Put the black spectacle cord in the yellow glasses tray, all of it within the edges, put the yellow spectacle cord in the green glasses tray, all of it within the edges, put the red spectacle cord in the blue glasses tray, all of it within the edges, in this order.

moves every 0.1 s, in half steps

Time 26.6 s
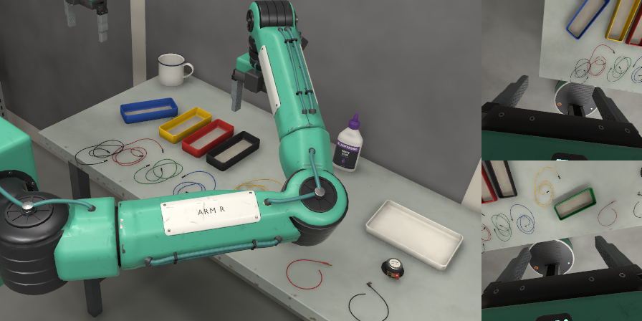C537 R522655496500600500578500438110e536639413 L415653584500600500578500437110e332638567

R498498498 L498498498500500500460
L499510488500492500460e498496500
L503528470500478500460e486490499
L502540458500468500460e476478496
L502546454500466500477e478478496
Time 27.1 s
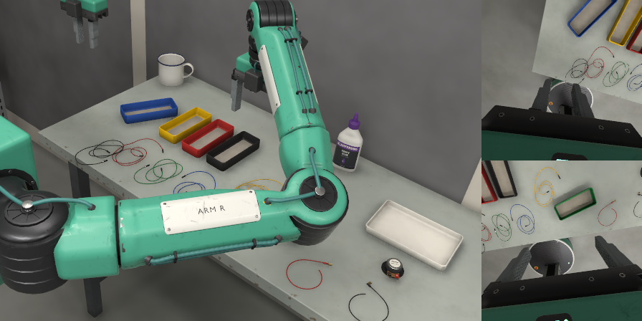C537 R521655496500600500578500438110e536638413 L415660578499600500587501452032e329636567

L502548456500464500500e482490496
L504548456500464498500
L502552458498464498500
L504552460498464500500
L504552460500464500500
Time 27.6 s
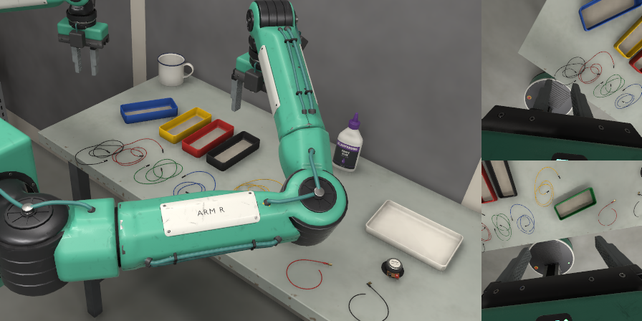C537 R521655496500600500578500438110e536639413 L417674568500600500599500483033e326637567

L502552460500466500500
L501554462500466500500
L501556464500464500500
L503556466500464498500
L503558468498464498500e502522500
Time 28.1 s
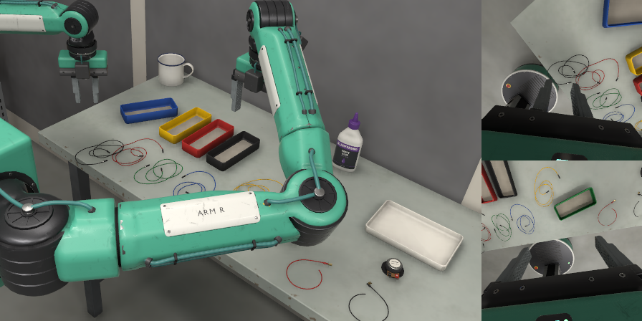C537 R521655496500600500578500438110e536639413 L418690559500600500599500516033e325644567

L501560472498464500500e502518500
L500560476500466500500e504522500
L502558478500468500500
L502554482500468500500
L499536488500478500500
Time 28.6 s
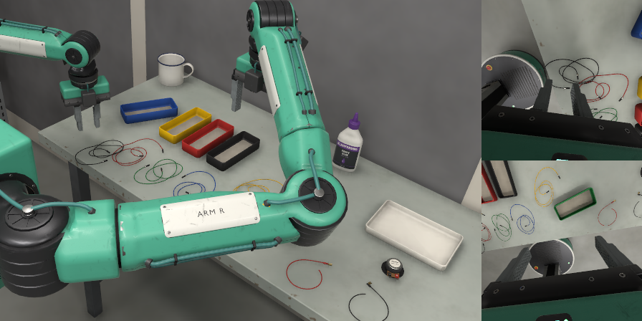C537 R522655496500600500578500438110e536639413 L418705553500600500589500545033e326650567

L497516494500490500500
L498500498
hold
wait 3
L498496498
hold
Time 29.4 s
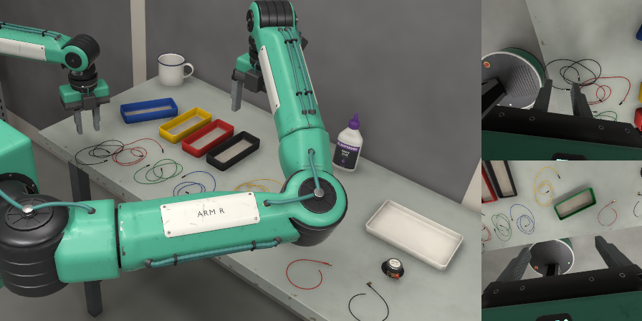C537 R521655496500600500578500438110e536639413 L418706553500600500588500547033e326651566

hold
L498500498500502500527
L498508502500516500500
L496516504500530500500
L493520505500534500500
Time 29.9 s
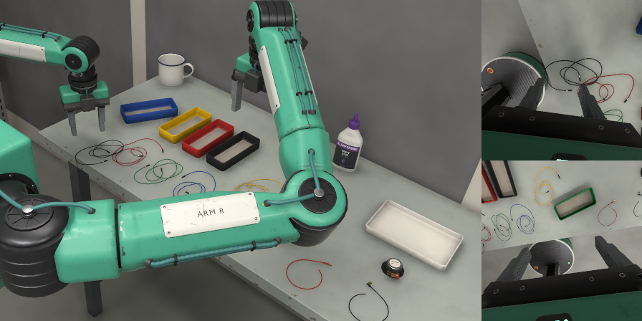C537 R522655496500600500578500438110e536639413 L418707553500600500592500540059e326651566

L492522503500536500500
L494522503500536498500
L494522503500536498500
L494522503500536500500
L494522503500534500500
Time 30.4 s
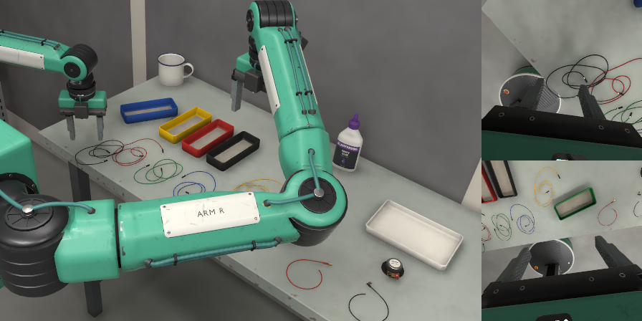C537 R521655496500600500578500438110e536639413 L416714555500600500600500508060e324654566

L496526502500530500500
L496530502502524500500e502506500
L496534500502514500500
L498532500
L498526500
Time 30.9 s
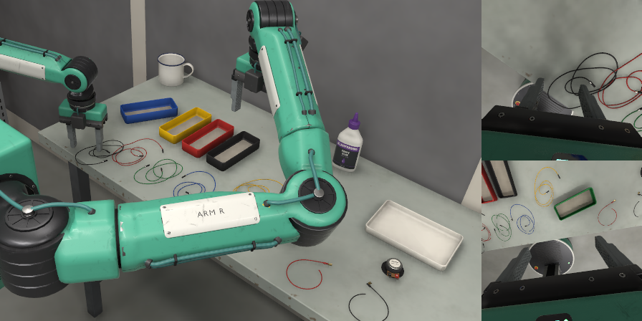C537 R521655496500600500578500438110e536639413 L415723556500600500599500487060e324657566

L500518500
L500510498
hold
hold
L498504498498500500460
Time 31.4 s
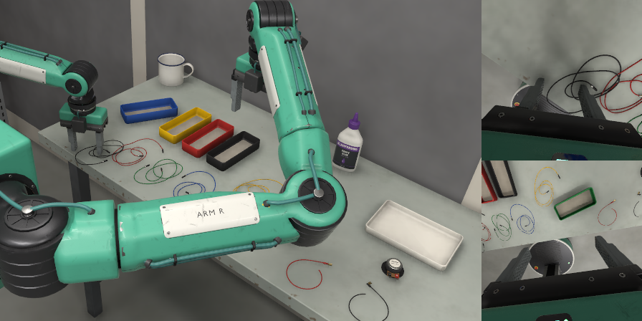C537 R521655496500600500578500438110e536639413 L416725556500600500599500487059e324658565

L498504498498500500460
L498504498500500500460
L500504498500500500464
L498504498
hold
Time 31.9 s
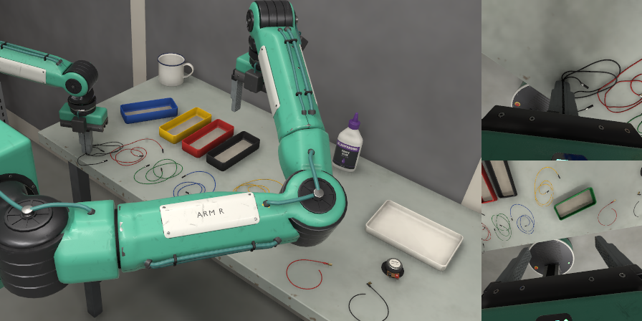C537 R521655496500600500578500438110e536639413 L415725556500600500599500487001e324658565

L498502498
L498486500
L500464500
L500438498500502498500
L500422498502506498500
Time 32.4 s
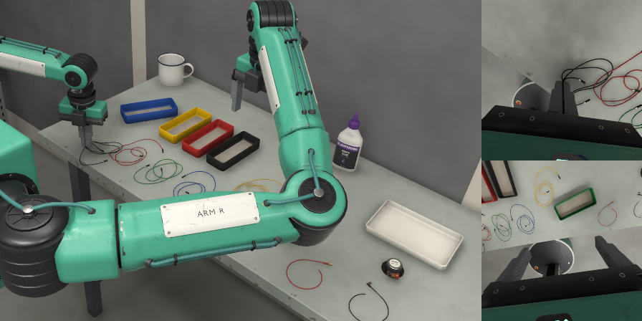C537 R522655496500600499578500438110e536639413 L416718556500600500599500486001e323655566

L498408498502510498500e498456504
L500398500502516498500
L502392502502518498500
L508392503502520498500
L525400510502520500500
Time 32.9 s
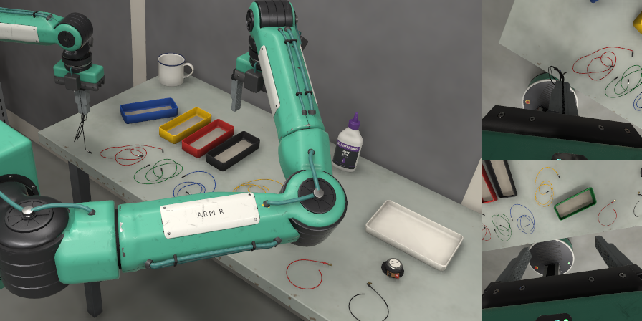C537 R521655496500600500578500438110e536639413 L416692556502600502596498472001e323644566

L546412520502520500500
L572440531502518498500e576468507
L589468538502518498500
L596488543504518498500
L598498545504520498500
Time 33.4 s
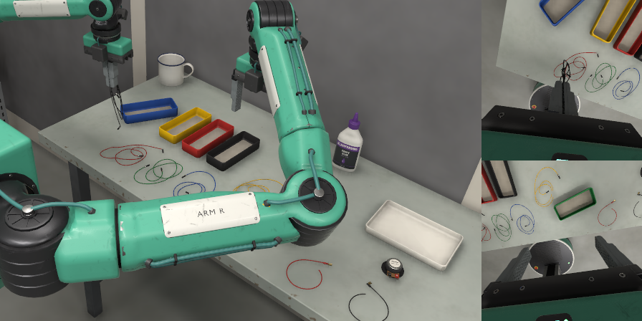C537 R522655496500600499578500438110e536639413 L436678565503600503590498456001e342637568

L598502545504520496500
L598504543504518496500
L595504543504518496500e598494483
Re500498500 L589504540504518498500
L577502535504516498500
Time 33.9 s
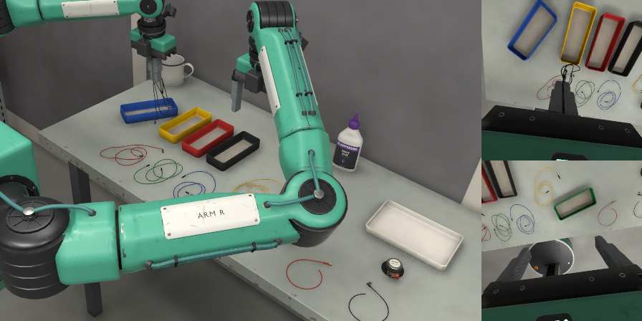C537 R522655496500600500578500438110e536639413 L461678577505600504580498441001e366636564

L564500528504512496500
L546504520
L531502517502502498500
L513502509
hold
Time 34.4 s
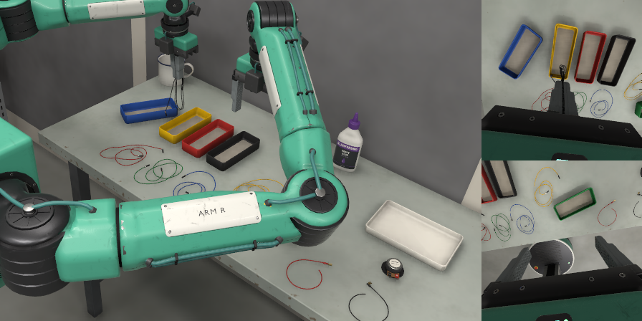C537 R522655496500600500578500438110e536639413 L473679582506600505577498436001e379636560

L498498500
hold
hold
hold
hold
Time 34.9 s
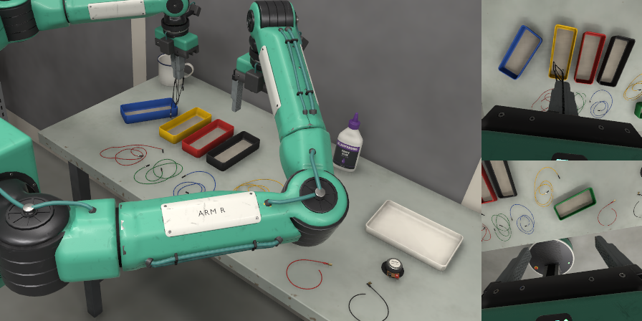C537 R522655496500600500578500438110e536639413 L473679582507600506577498436001e379636560

hold
hold
hold
hold
hold
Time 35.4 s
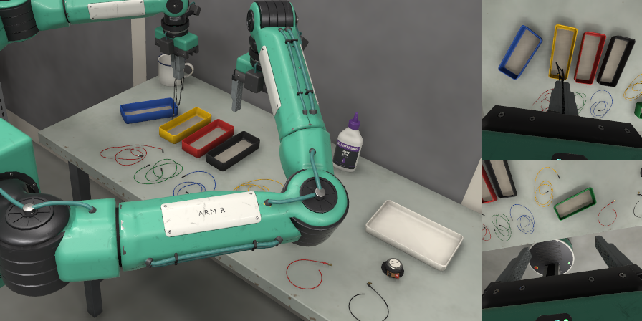C537 R522655496500600500578500438110e536639413 L473679582507600506577498436001e379636560

hold
hold
hold
hold
hold
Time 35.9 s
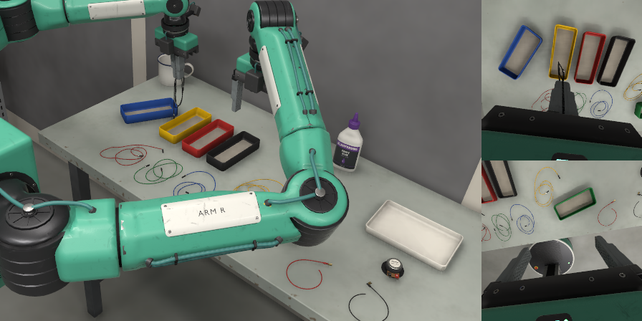C537 R522655496500600500578500438110e536639413 L473679582507600506577498436001e379636560

hold
hold
hold
hold
hold
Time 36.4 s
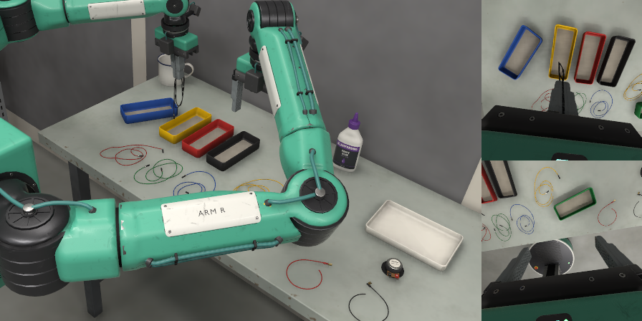C537 R522655496500600500578500438110e536639413 L473679582507600506577498436001e379636560

hold
hold
hold
hold
hold
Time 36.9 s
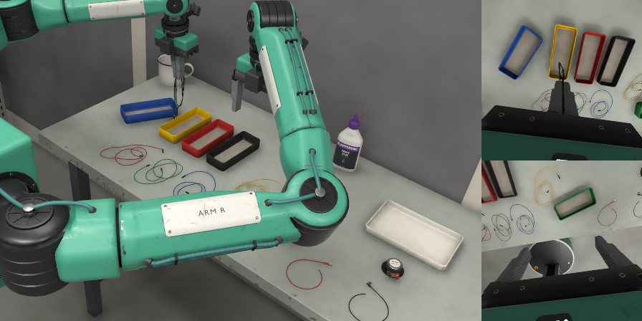C537 R522655496500600500578500438110e536639413 L473679582507600506577498436001e379636560

hold
hold
hold
hold
hold
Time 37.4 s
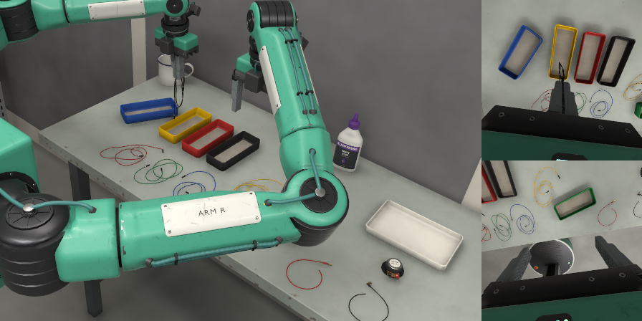C537 R522655496500600500578500438110e536639413 L473679582507600506577498436001e379636560

hold
hold
hold
hold
hold
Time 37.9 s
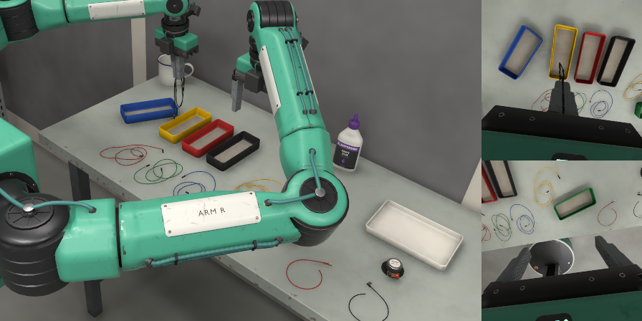C537 R522655496500600500578500438110e536639413 L473679582507600506577498436001e379636560

hold
hold
hold
hold
L496514498
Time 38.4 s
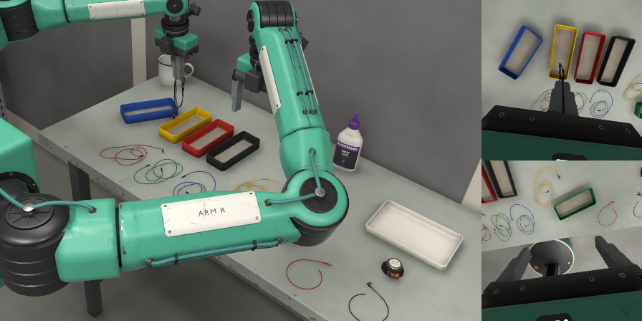C537 R522655496500600500578500438110e536639413 L473679582507600506577498436001e379636560

L494532497
L494548499
L498554504500500500500
L507556513
L518550522
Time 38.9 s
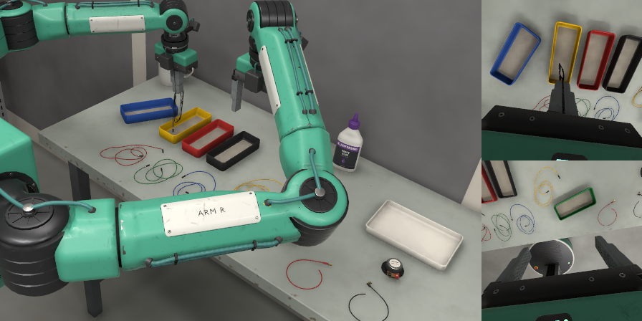C537 R522655496500600500578500438110e536639413 L474691584506600505577498436001e379642560

L525546530
L529542535
L527542535500500500500
L523544530
L514552519
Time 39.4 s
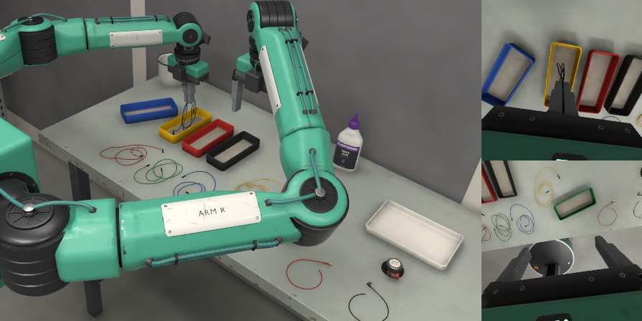C537 R522655496500600500578500438110e536639413 L481703592506600504577498436001e391648554

L505558509502500500500
L500558502
L498552498
L496540498
L496528500
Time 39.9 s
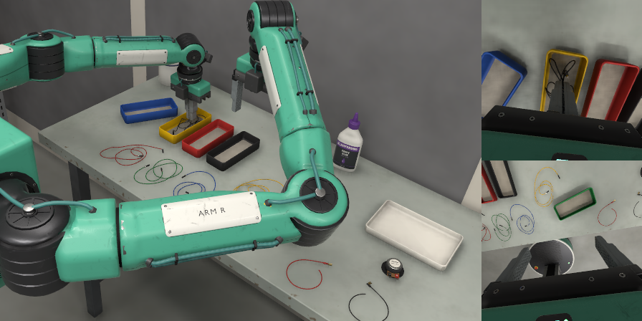C537 R522655496500600500578500438110e536639413 L482717594506600505577499436001e394656551

L496512500
hold
L496498498
hold
hold
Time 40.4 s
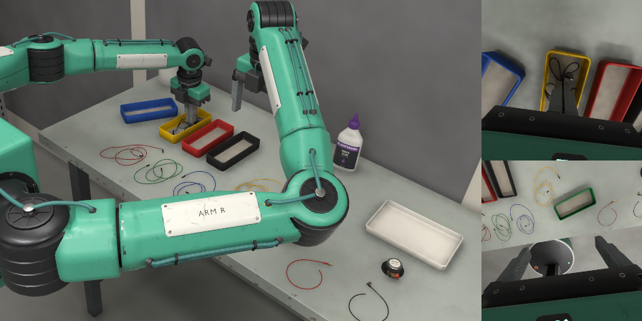C537 R522655496500600500578500438110e536639413 L482720594506600505577499436001e395657551

hold
hold
L494498497
hold
hold
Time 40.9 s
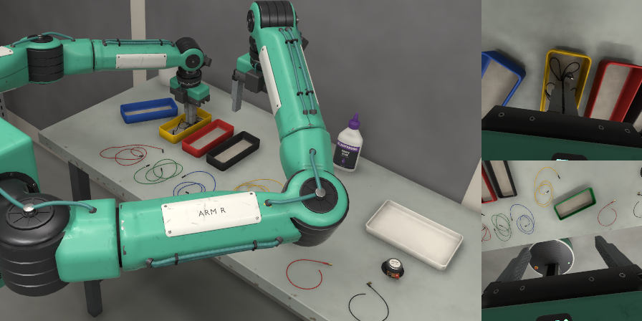C537 R522655496500600500578500438110e536639413 L482720594506600505577499436001e394657551

hold
L498498498500500500519
hold
hold
L496496500
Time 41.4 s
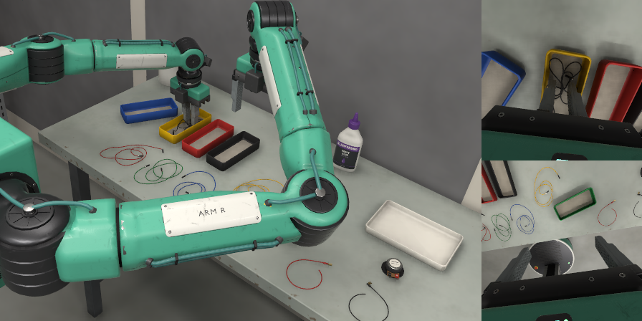C537 R522655496500600500578500438110e536639413 L482720594506600505577499436020e394657551

L496494500
L496484500e506486499
L498470498e504480498
L498452500
L496444498
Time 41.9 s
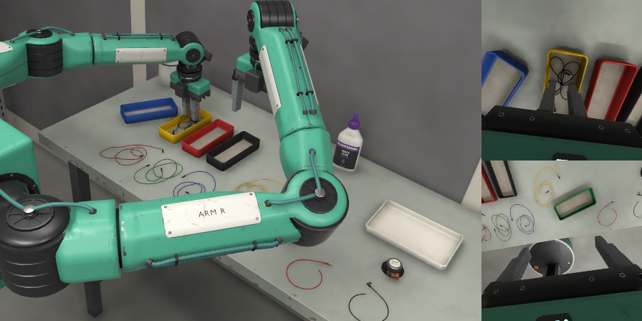C537 R522655496500600500578500438110e536639413 L482715594506600505577499436020e394653552

L496444498
L498452498
L498470500
hold
hold
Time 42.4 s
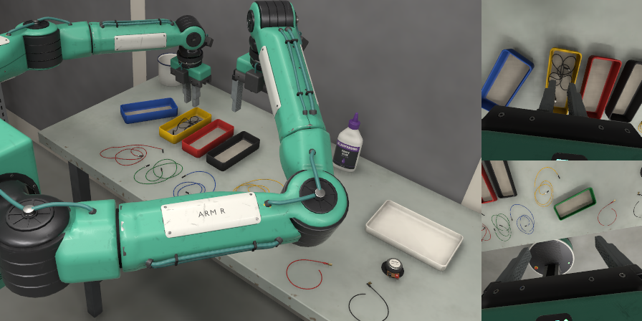C537 R522655496500600500578500438110e536639413 L482705594506600505577499436020e393649553

hold
L496498498
R498500502500502500460 L496494498
R500516518500510500460e497486508 L494478497
R505534537500518500460e495472516 L492458495
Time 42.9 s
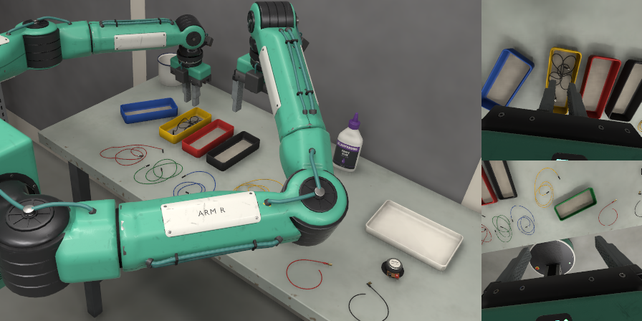C537 R522657498499600500576500435110e536638413 L482703594506600505577499436020e393648553

R509550553500526498500e492468521 L483440486
R510560561502532498500e489480535 L472430477
R510566565502534500460e485502549 L457432466
R510572563502534500474 L448442455e439476529
R510574561502534498500 L442450451e435478528
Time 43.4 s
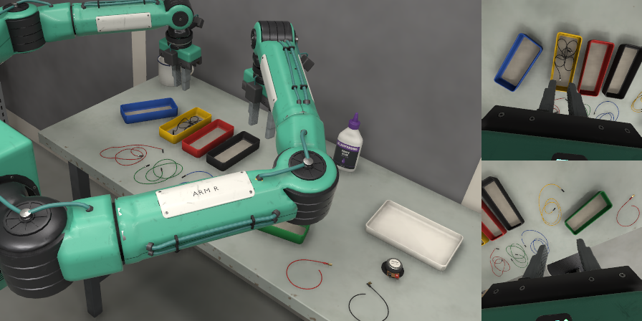C537 R525671512499600499558500419051e533635422 L475689588506600506577499436020e380641560

R511576557502534498500e485538555 L444456449e440482521
R509580553502534500500e481542551 L452468455
R508588549500536500500 L463480466
R508582545502534498500 L480484482
R507582537502532498500
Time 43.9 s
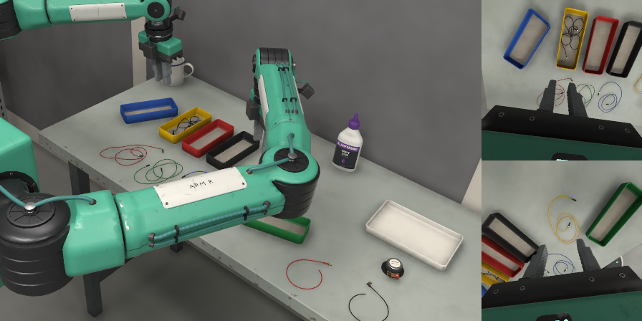C537 R528695527500600499526499404050e528645434 L463680577506600506577499436020e368637564

R506570527502526500500
R503554516502520500500
R499530506500512498500
hold
hold
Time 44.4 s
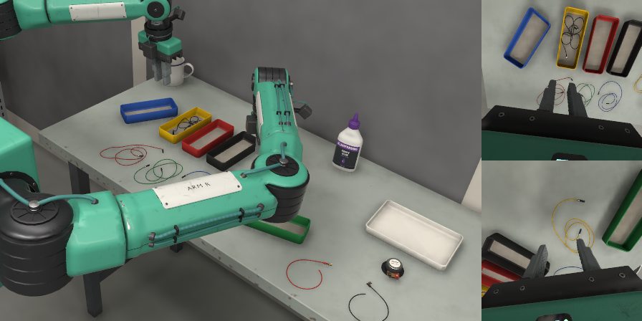C537 R529707532500600499511499401050e526651438 L463680577506600505577499436020e368637564

hold
hold
hold
R498496498 L500498498
hold
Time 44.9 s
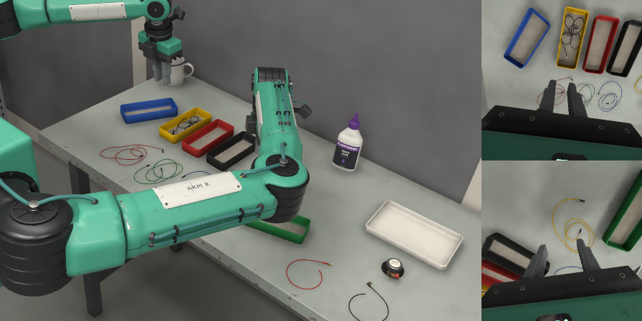C537 R529707532500600500511500401050e526651438 L463680577506600505577499436020e368637564

L500498498
hold
R498498498
hold
R496504498
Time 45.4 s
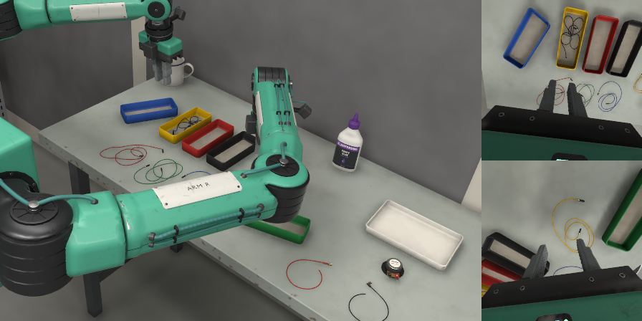C537 R529707532500600500511500401050e526651438 L464680577506600505577499436020e368637564

R496518498
R494532497
R494542497
R494546499
R494548499
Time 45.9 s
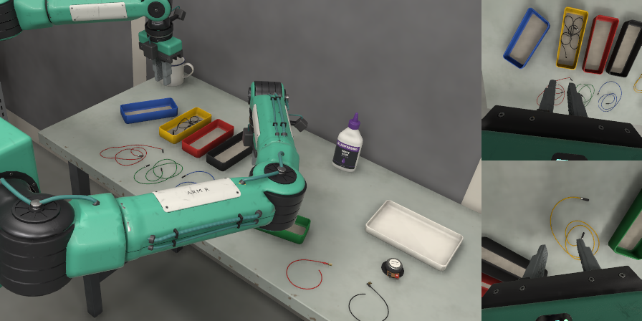C537 R528718532500600500511500401050e525656438 L464680577506600505577499436020e368637564

R496544498
R498538498
R498528498502500500500
R498520498
R500512498
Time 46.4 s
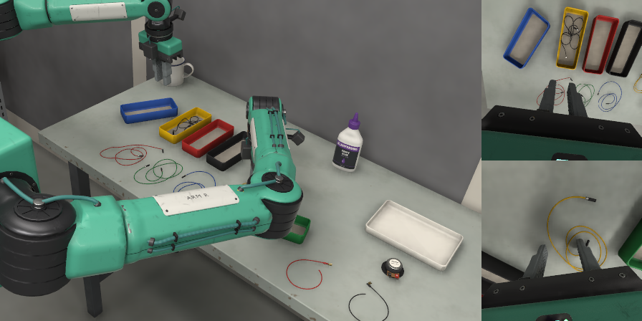C537 R528726531500600500511500401050e524661438 L464680577506600505577499436020e368637564

hold
hold
hold
R498502500500500500460
R498502500500500500460
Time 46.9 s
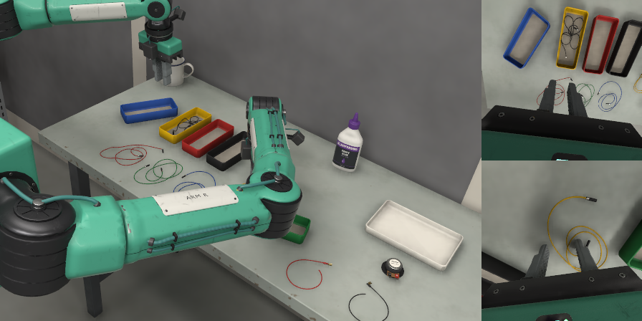C537 R528726532500600500511500401034e524661439 L463680577506600505577499436020e368637564

R498502498500500500460
R500502498500500500490
R500502498500500500495
R500502498500500500487
hold
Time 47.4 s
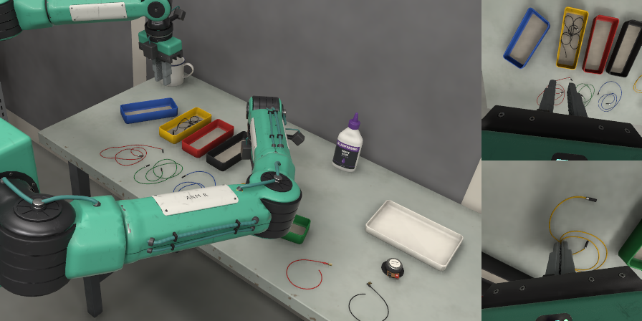C537 R528726531500600499512499401001e524661439 L463680577506600505577499436020e368637564

hold
R498490500
R498472500
R500448498502502500500
R498428496502506500500
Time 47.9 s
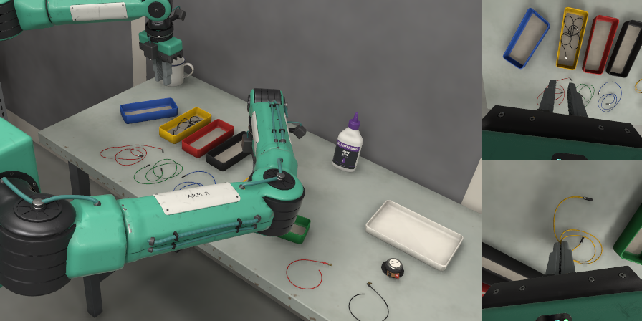C537 R528719531500600500510500401001e525659438 L464680577506600505577499436020e368637564

R498412498500512500500
R498396500500518500500e501452510
R498390496500520500500e504444504
R501388488500522500500 L498500498
R509400471498524500500
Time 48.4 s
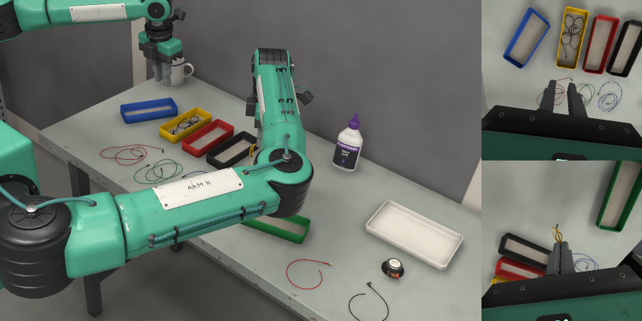C537 R528695531500600500495500400001e527646437 L463680577506600505577499436020e368638564

R521412446500524500500
R527440420500522500500
R535470403500522500500
R539490399500522500500e532502411
R539500399498522502500e526500410 Le504496498
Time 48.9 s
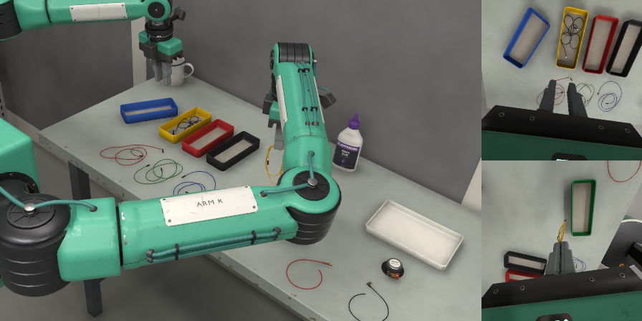C537 R536681510501600501474501403001e535642418 L464680577506600505577499436020e368637564

R533502407498520502500
R527504420498518500500
R522500440500514500500
R514500455
R507498472
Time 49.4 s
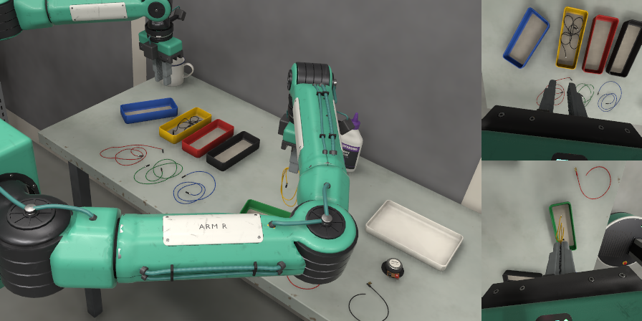C537 R543682491500600500461500408001e538643399 L464680577506600505577499436020e368637564

R501498488
hold
hold
hold
hold
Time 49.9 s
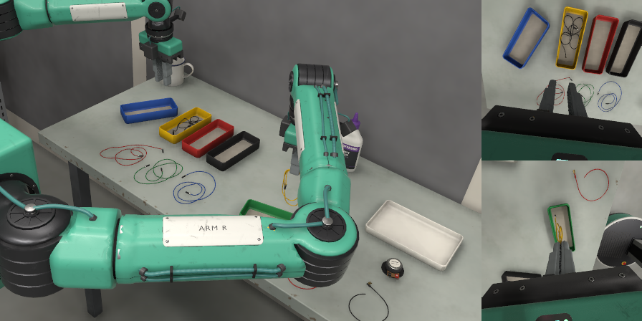C537 R544682490500600500461500408001e538643398 L464680577506600505577499436020e368637564

hold
R496496502
hold
hold
hold
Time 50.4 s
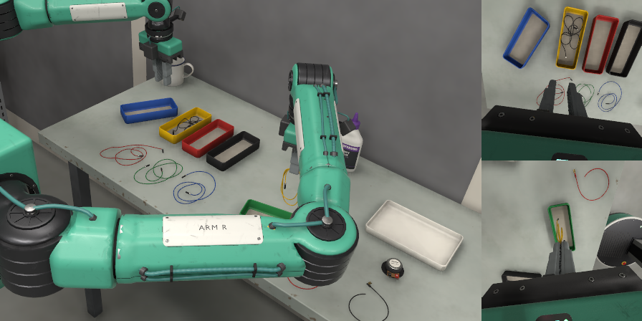C537 R544682490500600500461500408001e538643398 L464680577506600505577499436020e368637564

hold
R498512500
R498530500
R500544500
R498552502
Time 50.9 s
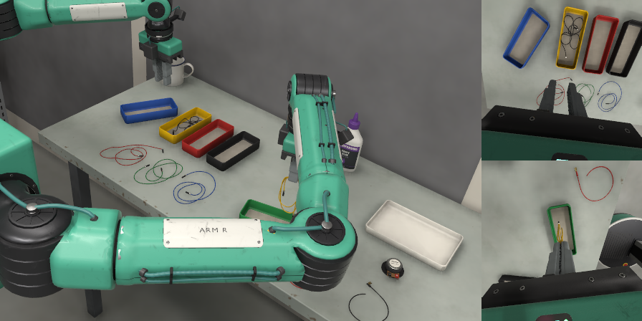C537 R544689490500600500461500408001e538645398 L464680577506600505577499436020e368637564

R488554505
R475552508e499514512
R465546513e498512518
R458540516
R458540516
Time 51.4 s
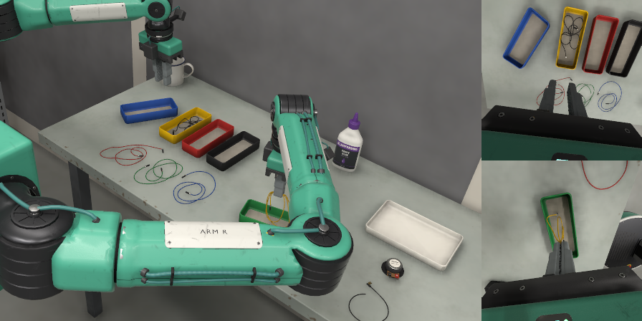C537 R536702494500600500461500408001e538650400 L464680577506600505577499436020e368638564

R463546513
R477552508
R490556503
R496554500
R498548500
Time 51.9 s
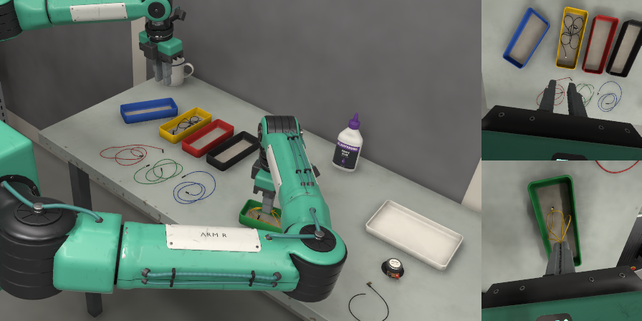C537 R533717495500600500461500408001e537657402 L464680577506600505577499436020e368638564

R498536500
R498526498
R498512500
hold
R498498500
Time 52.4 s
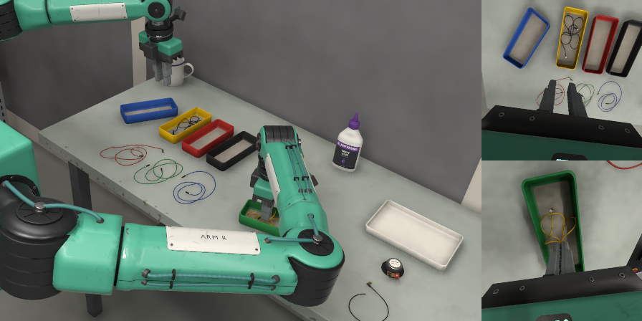C537 R533722495500600500461500408001e537659402 L464680577506600505577499436020e368638564

hold
R498498498
hold
R498498498
hold
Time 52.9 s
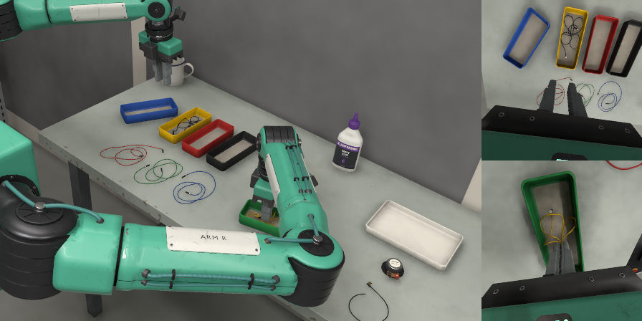C537 R533722495500600500461500408001e537659402 L464680577506600505577499436020e368638564

hold
hold
R498498498500502500519
hold
R498498500
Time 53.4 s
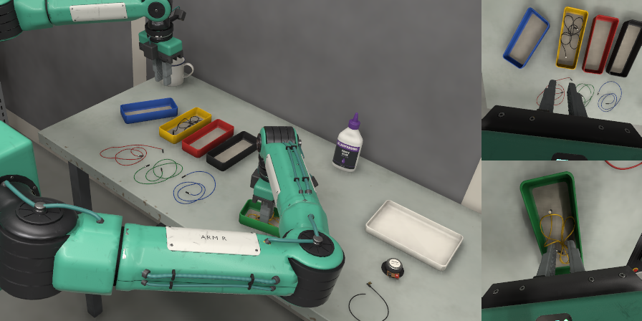C537 R533722495500600500460500408020e537660402 L464680577506600505577499436020e368638564

hold
R498496500
R498484498
R498470498
R498456500e501478506
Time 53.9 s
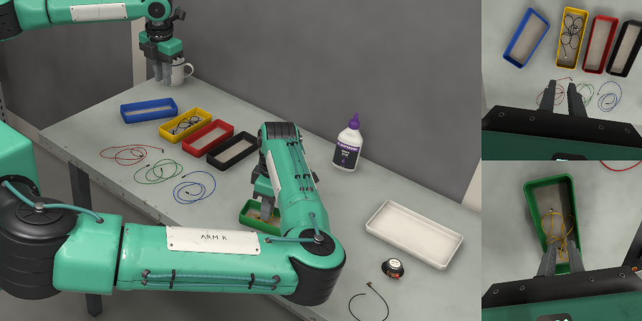C537 R533718495500600500460500408020e537659402 L464680577506600505577499436020e368638564

R498448500
R498444500
R498450498
R498466498
R498486500
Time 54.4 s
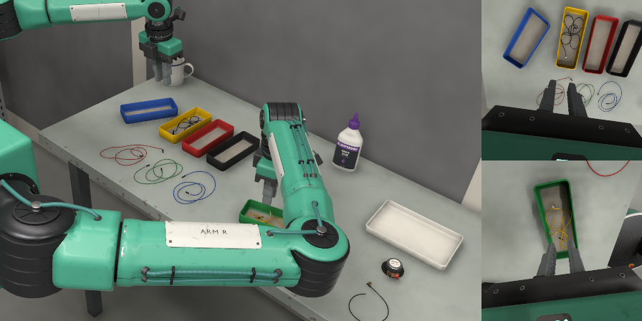C537 R533707495500600500460500408020e538653402 L464680577506600505577499436020e368637564

hold
hold
R496478496 L485508485500514500540
R493456493 L475520470500530502540
R485436485 L469526463500536504540
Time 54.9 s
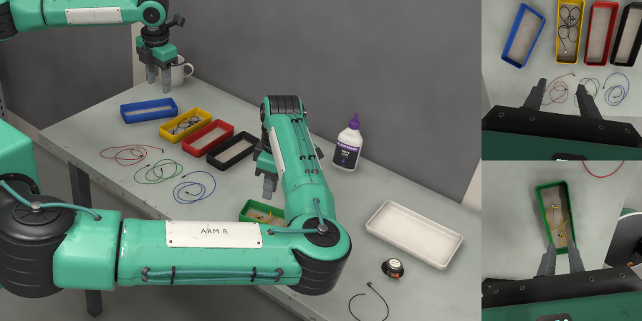C537 R532701494500600500460500408020e538652401 L461683573505600505567500426060e366639565

R476430474 L469526463500536504540
R463434461e504470474 L471528463500536504540
R452442449 L471528465498536504522e482516504
R449452443 L471528465498536504500e482514504
R451460445 L473528467500536502500e484510505
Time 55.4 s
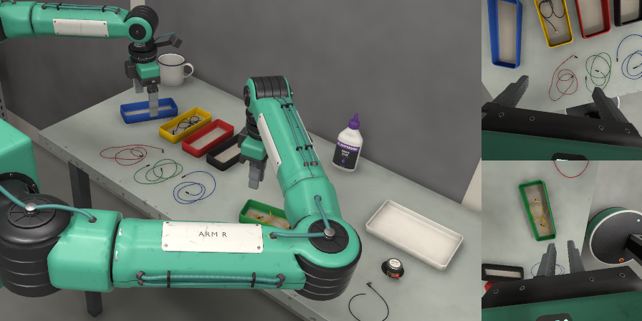C537 R523687484500600501460501408020e539644392 L454690565503600503542501409110e359642566

R458470454 L473536467500536504500
R467476465 L475534470498536504500
R482486480 L477536470498536504500
L476538472498536502500
L480540476498534502500
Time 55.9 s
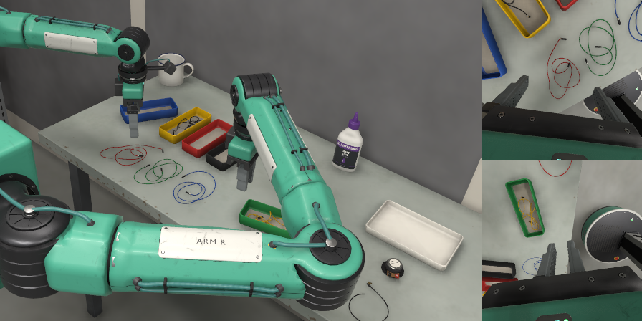C537 R516682476500600500460500408020e539643387 L447701556501600501506501400110e355647567

L484538482498532502500
L489524487498520502500
hold
hold
hold
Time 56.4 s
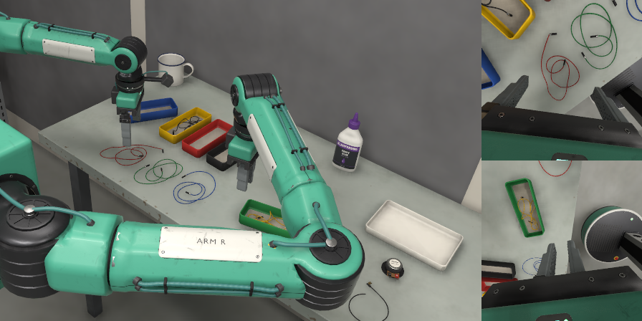C537 R516682476500600500460500408020e539643387 L446706554500600500494500400110e354650567

hold
hold
R496498500 L498498502
hold
hold
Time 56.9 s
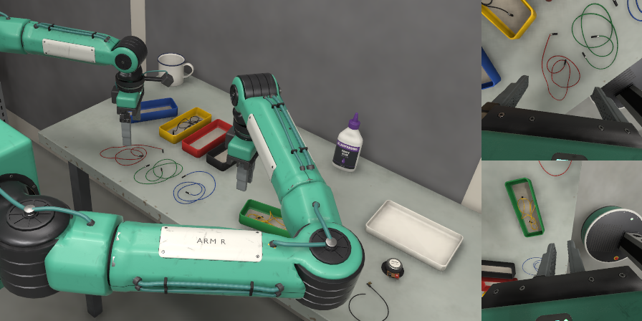C537 R516682476500600500460500408020e539643387 L446706554500600500494500400110e354650567

R498498500
hold
L498500498
L498512498
L498526500
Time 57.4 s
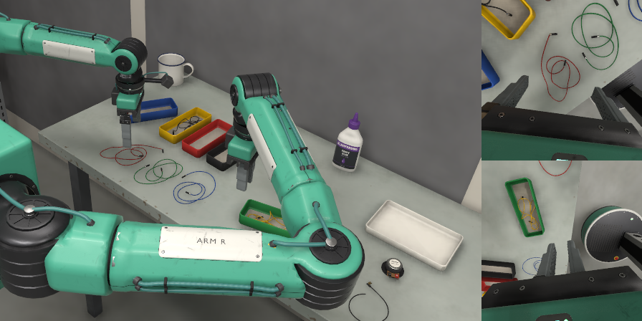C537 R516682476500600500460500408020e539643388 L446708554500600500494500400110e354651567

L500538500
L502544500
L500548500e508518497
L498546500
L498540500
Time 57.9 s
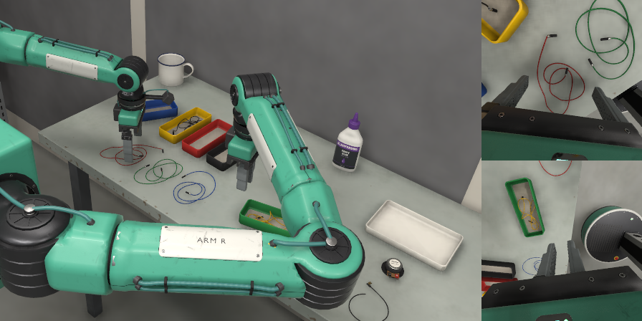C537 R516682476500600500460500408020e539642387 L446720555499600500494500400110e355656566

L498534498
L500524498
L500516500
hold
L496502498
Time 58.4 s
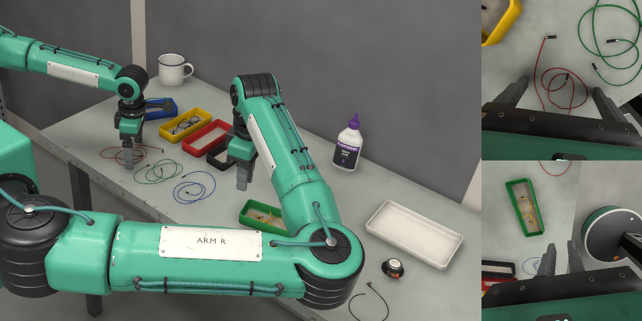C537 R516682476500600500460500408020e539642387 L447725555500600500494500400110e355659566

hold
hold
L496502498500500500460
L496502498500500500460
L498502500498500500460
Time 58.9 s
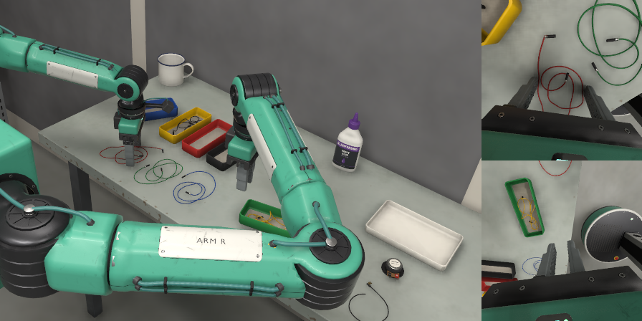C537 R516682476500600500460500408020e539643387 L447725555500600500494500400070e355659566

L498502500498500500490
L498502498500500500490
L498502500500500500490
L498502498498500500460
L498502498500500500460
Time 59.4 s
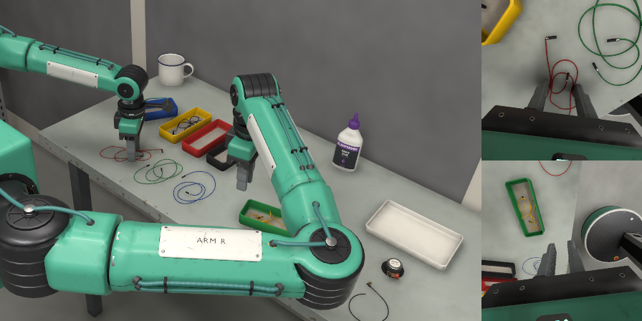C537 R516682476500600500460500408020e539643388 L447725555500600500494500400032e355659566

L498502498500500500490
L498502498498500500490
L498502498498500500491
L498502498500500500473
R498498500
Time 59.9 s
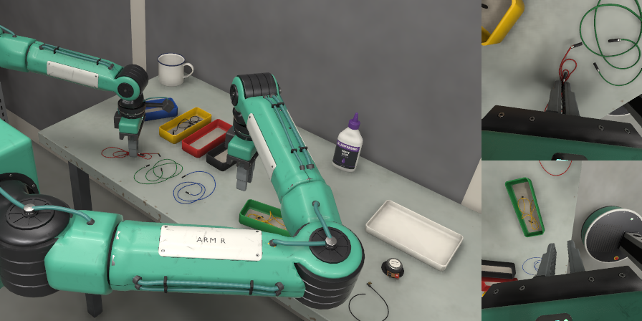C537 R516682476500600500460500408020e539643388 L446725555500600500495500400003e355659566

hold
L498492496
L498474498
L500450500
L500430500500496500500
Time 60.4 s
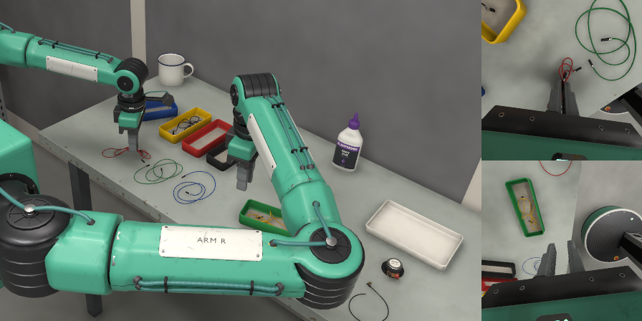C537 R516682477500600500460500408020e539643388 L447718555500600500495500400003e355657566

L498414502500490500500e502460504
L498404502500484500500e502452504
L499398514500482500500e504454502
Re501504506 L501402534500480500500e500456502
L501422560500478500500
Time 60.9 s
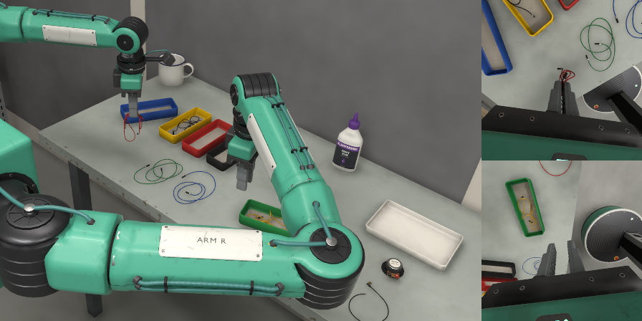C537 R516682476500600500460500408020e539643388 L447695558500600500508500400003e354645567

L500450584500478500500
L501474599500480500500
L502492605500480500500
L502500605502478500500
L501504602502480500500e526498496
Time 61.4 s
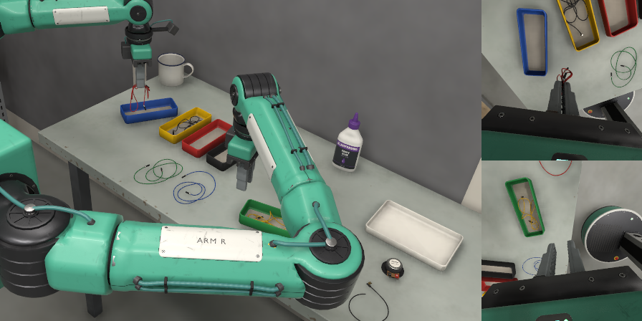C537 R516682477500600500460500408020e539643388 L448688586500600499529499404003e356642567

Re500504504 L502504591502482500500e529494493
L501504578502484500500
L501504560502490500500
L500498544502494498500
L498500526
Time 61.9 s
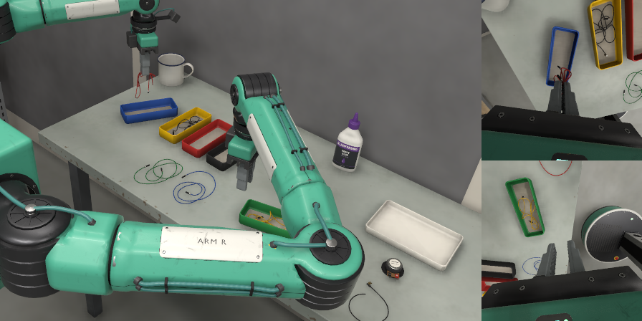C537 R516682477500600500460500408020e539643388 L448689603500600499539499408003e363641565

hold
L500498502502500500500
hold
hold
hold
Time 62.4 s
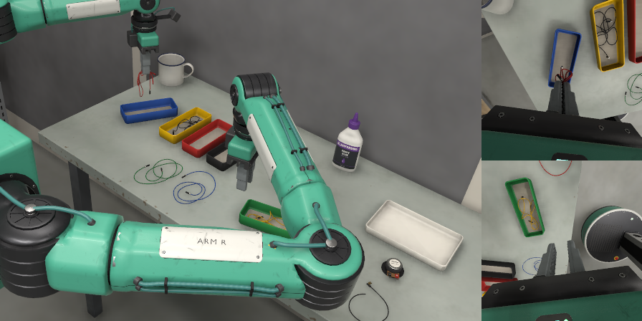C537 R516682476500600500460500408020e539643388 L448689604500600500539500408003e364641565

hold
L494514497
L494530497
L494546497
L498554498
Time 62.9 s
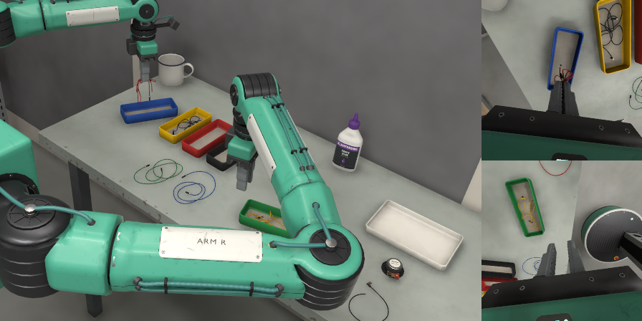C537 R516682476500600500460500408020e539643388 L448696604500600500539500408003e363644565

L510556503
L519554508
L519554508e539520490
L514558503
L504554500
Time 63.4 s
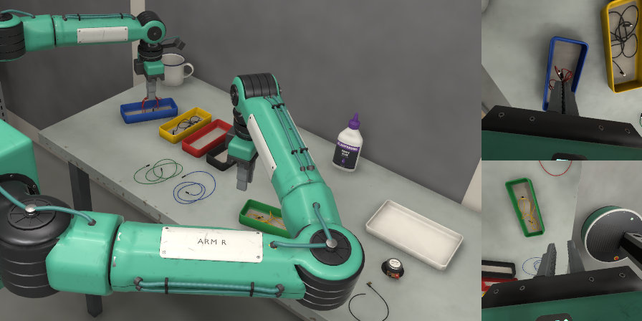C537 R516682476500600500460500408020e539643388 L452712606500600500539500408003e369651564

L498550500
L498540500
L498528498
L498514498
hold
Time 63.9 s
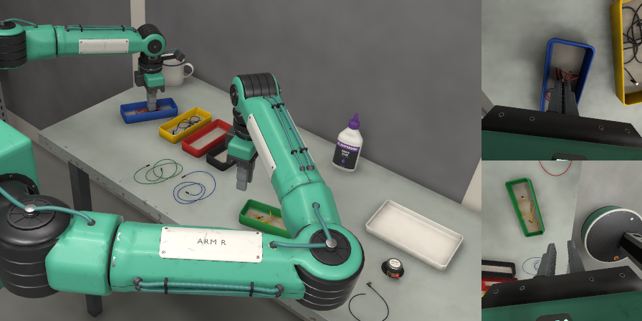C537 R516682476500600500460500408020e539643388 L452720606500600500539500408003e369656563

hold
hold
hold
L496502498500500500518
hold
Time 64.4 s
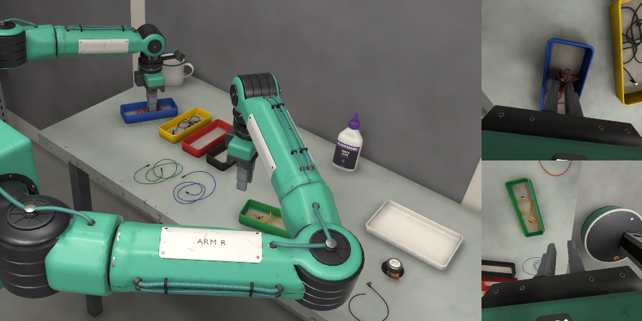C537 R516682476500600500460500408020e539643388 L452720606500600501539500408021e369656563

hold
hold
L498492498
L498470500
L498448500
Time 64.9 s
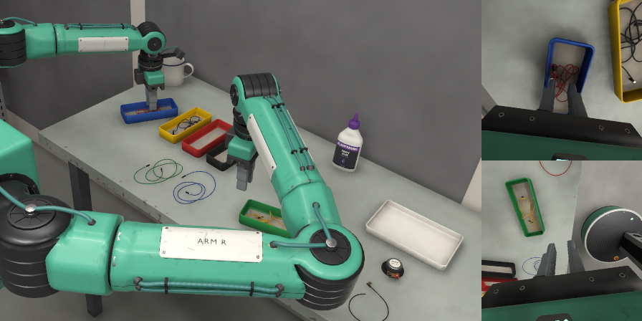C537 R516682477500600500460500408020e539643388 L452718606500600500539500408021e369655563

L498432498
L498422498e510462503
L498412500e508454501
L498412500
L498422498
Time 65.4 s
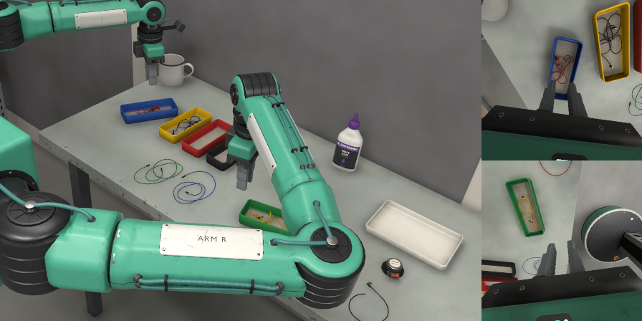C537 R516682476500600500460500408020e539642388 L452697606500600501539500408021e368645564

L498446498
L500472498
hold
hold
L496498500
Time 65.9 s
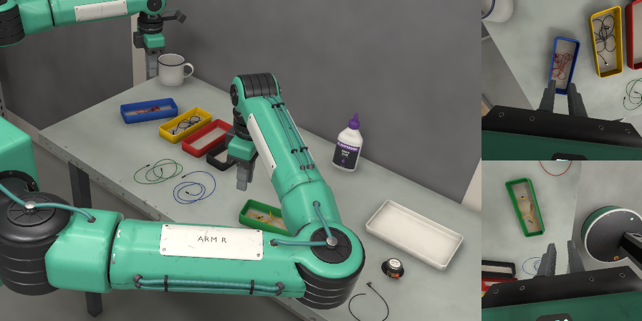C537 R516682476500600500460500408020e539643388 L452690606500600500539500408021e369642564

hold
hold
hold
hold
hold
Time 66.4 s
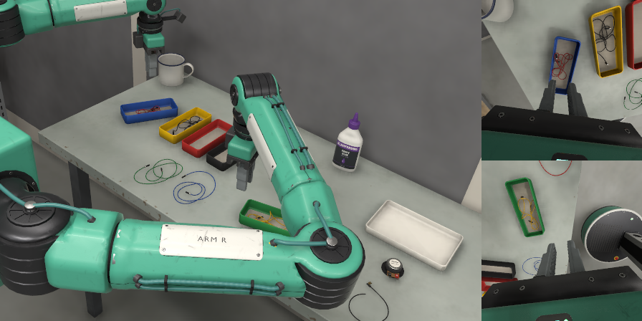C537 R516682476500600500460500408020e539643388 L452690606500600500539500408021e368642564

hold
hold
hold
hold
hold
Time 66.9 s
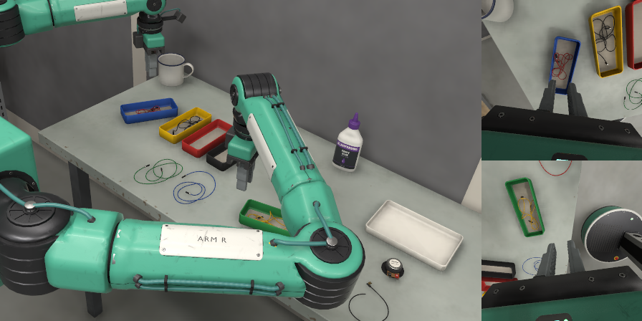C537 R516682476500600500460500408020e539643388 L452690606500600500539500408021e368642564

hold
hold
hold
hold
hold
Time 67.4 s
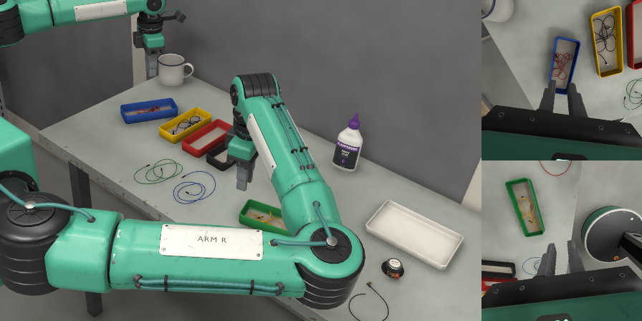C537 R516682476500600500460500408020e539643388 L452690606500600500539500408021e368642564

done
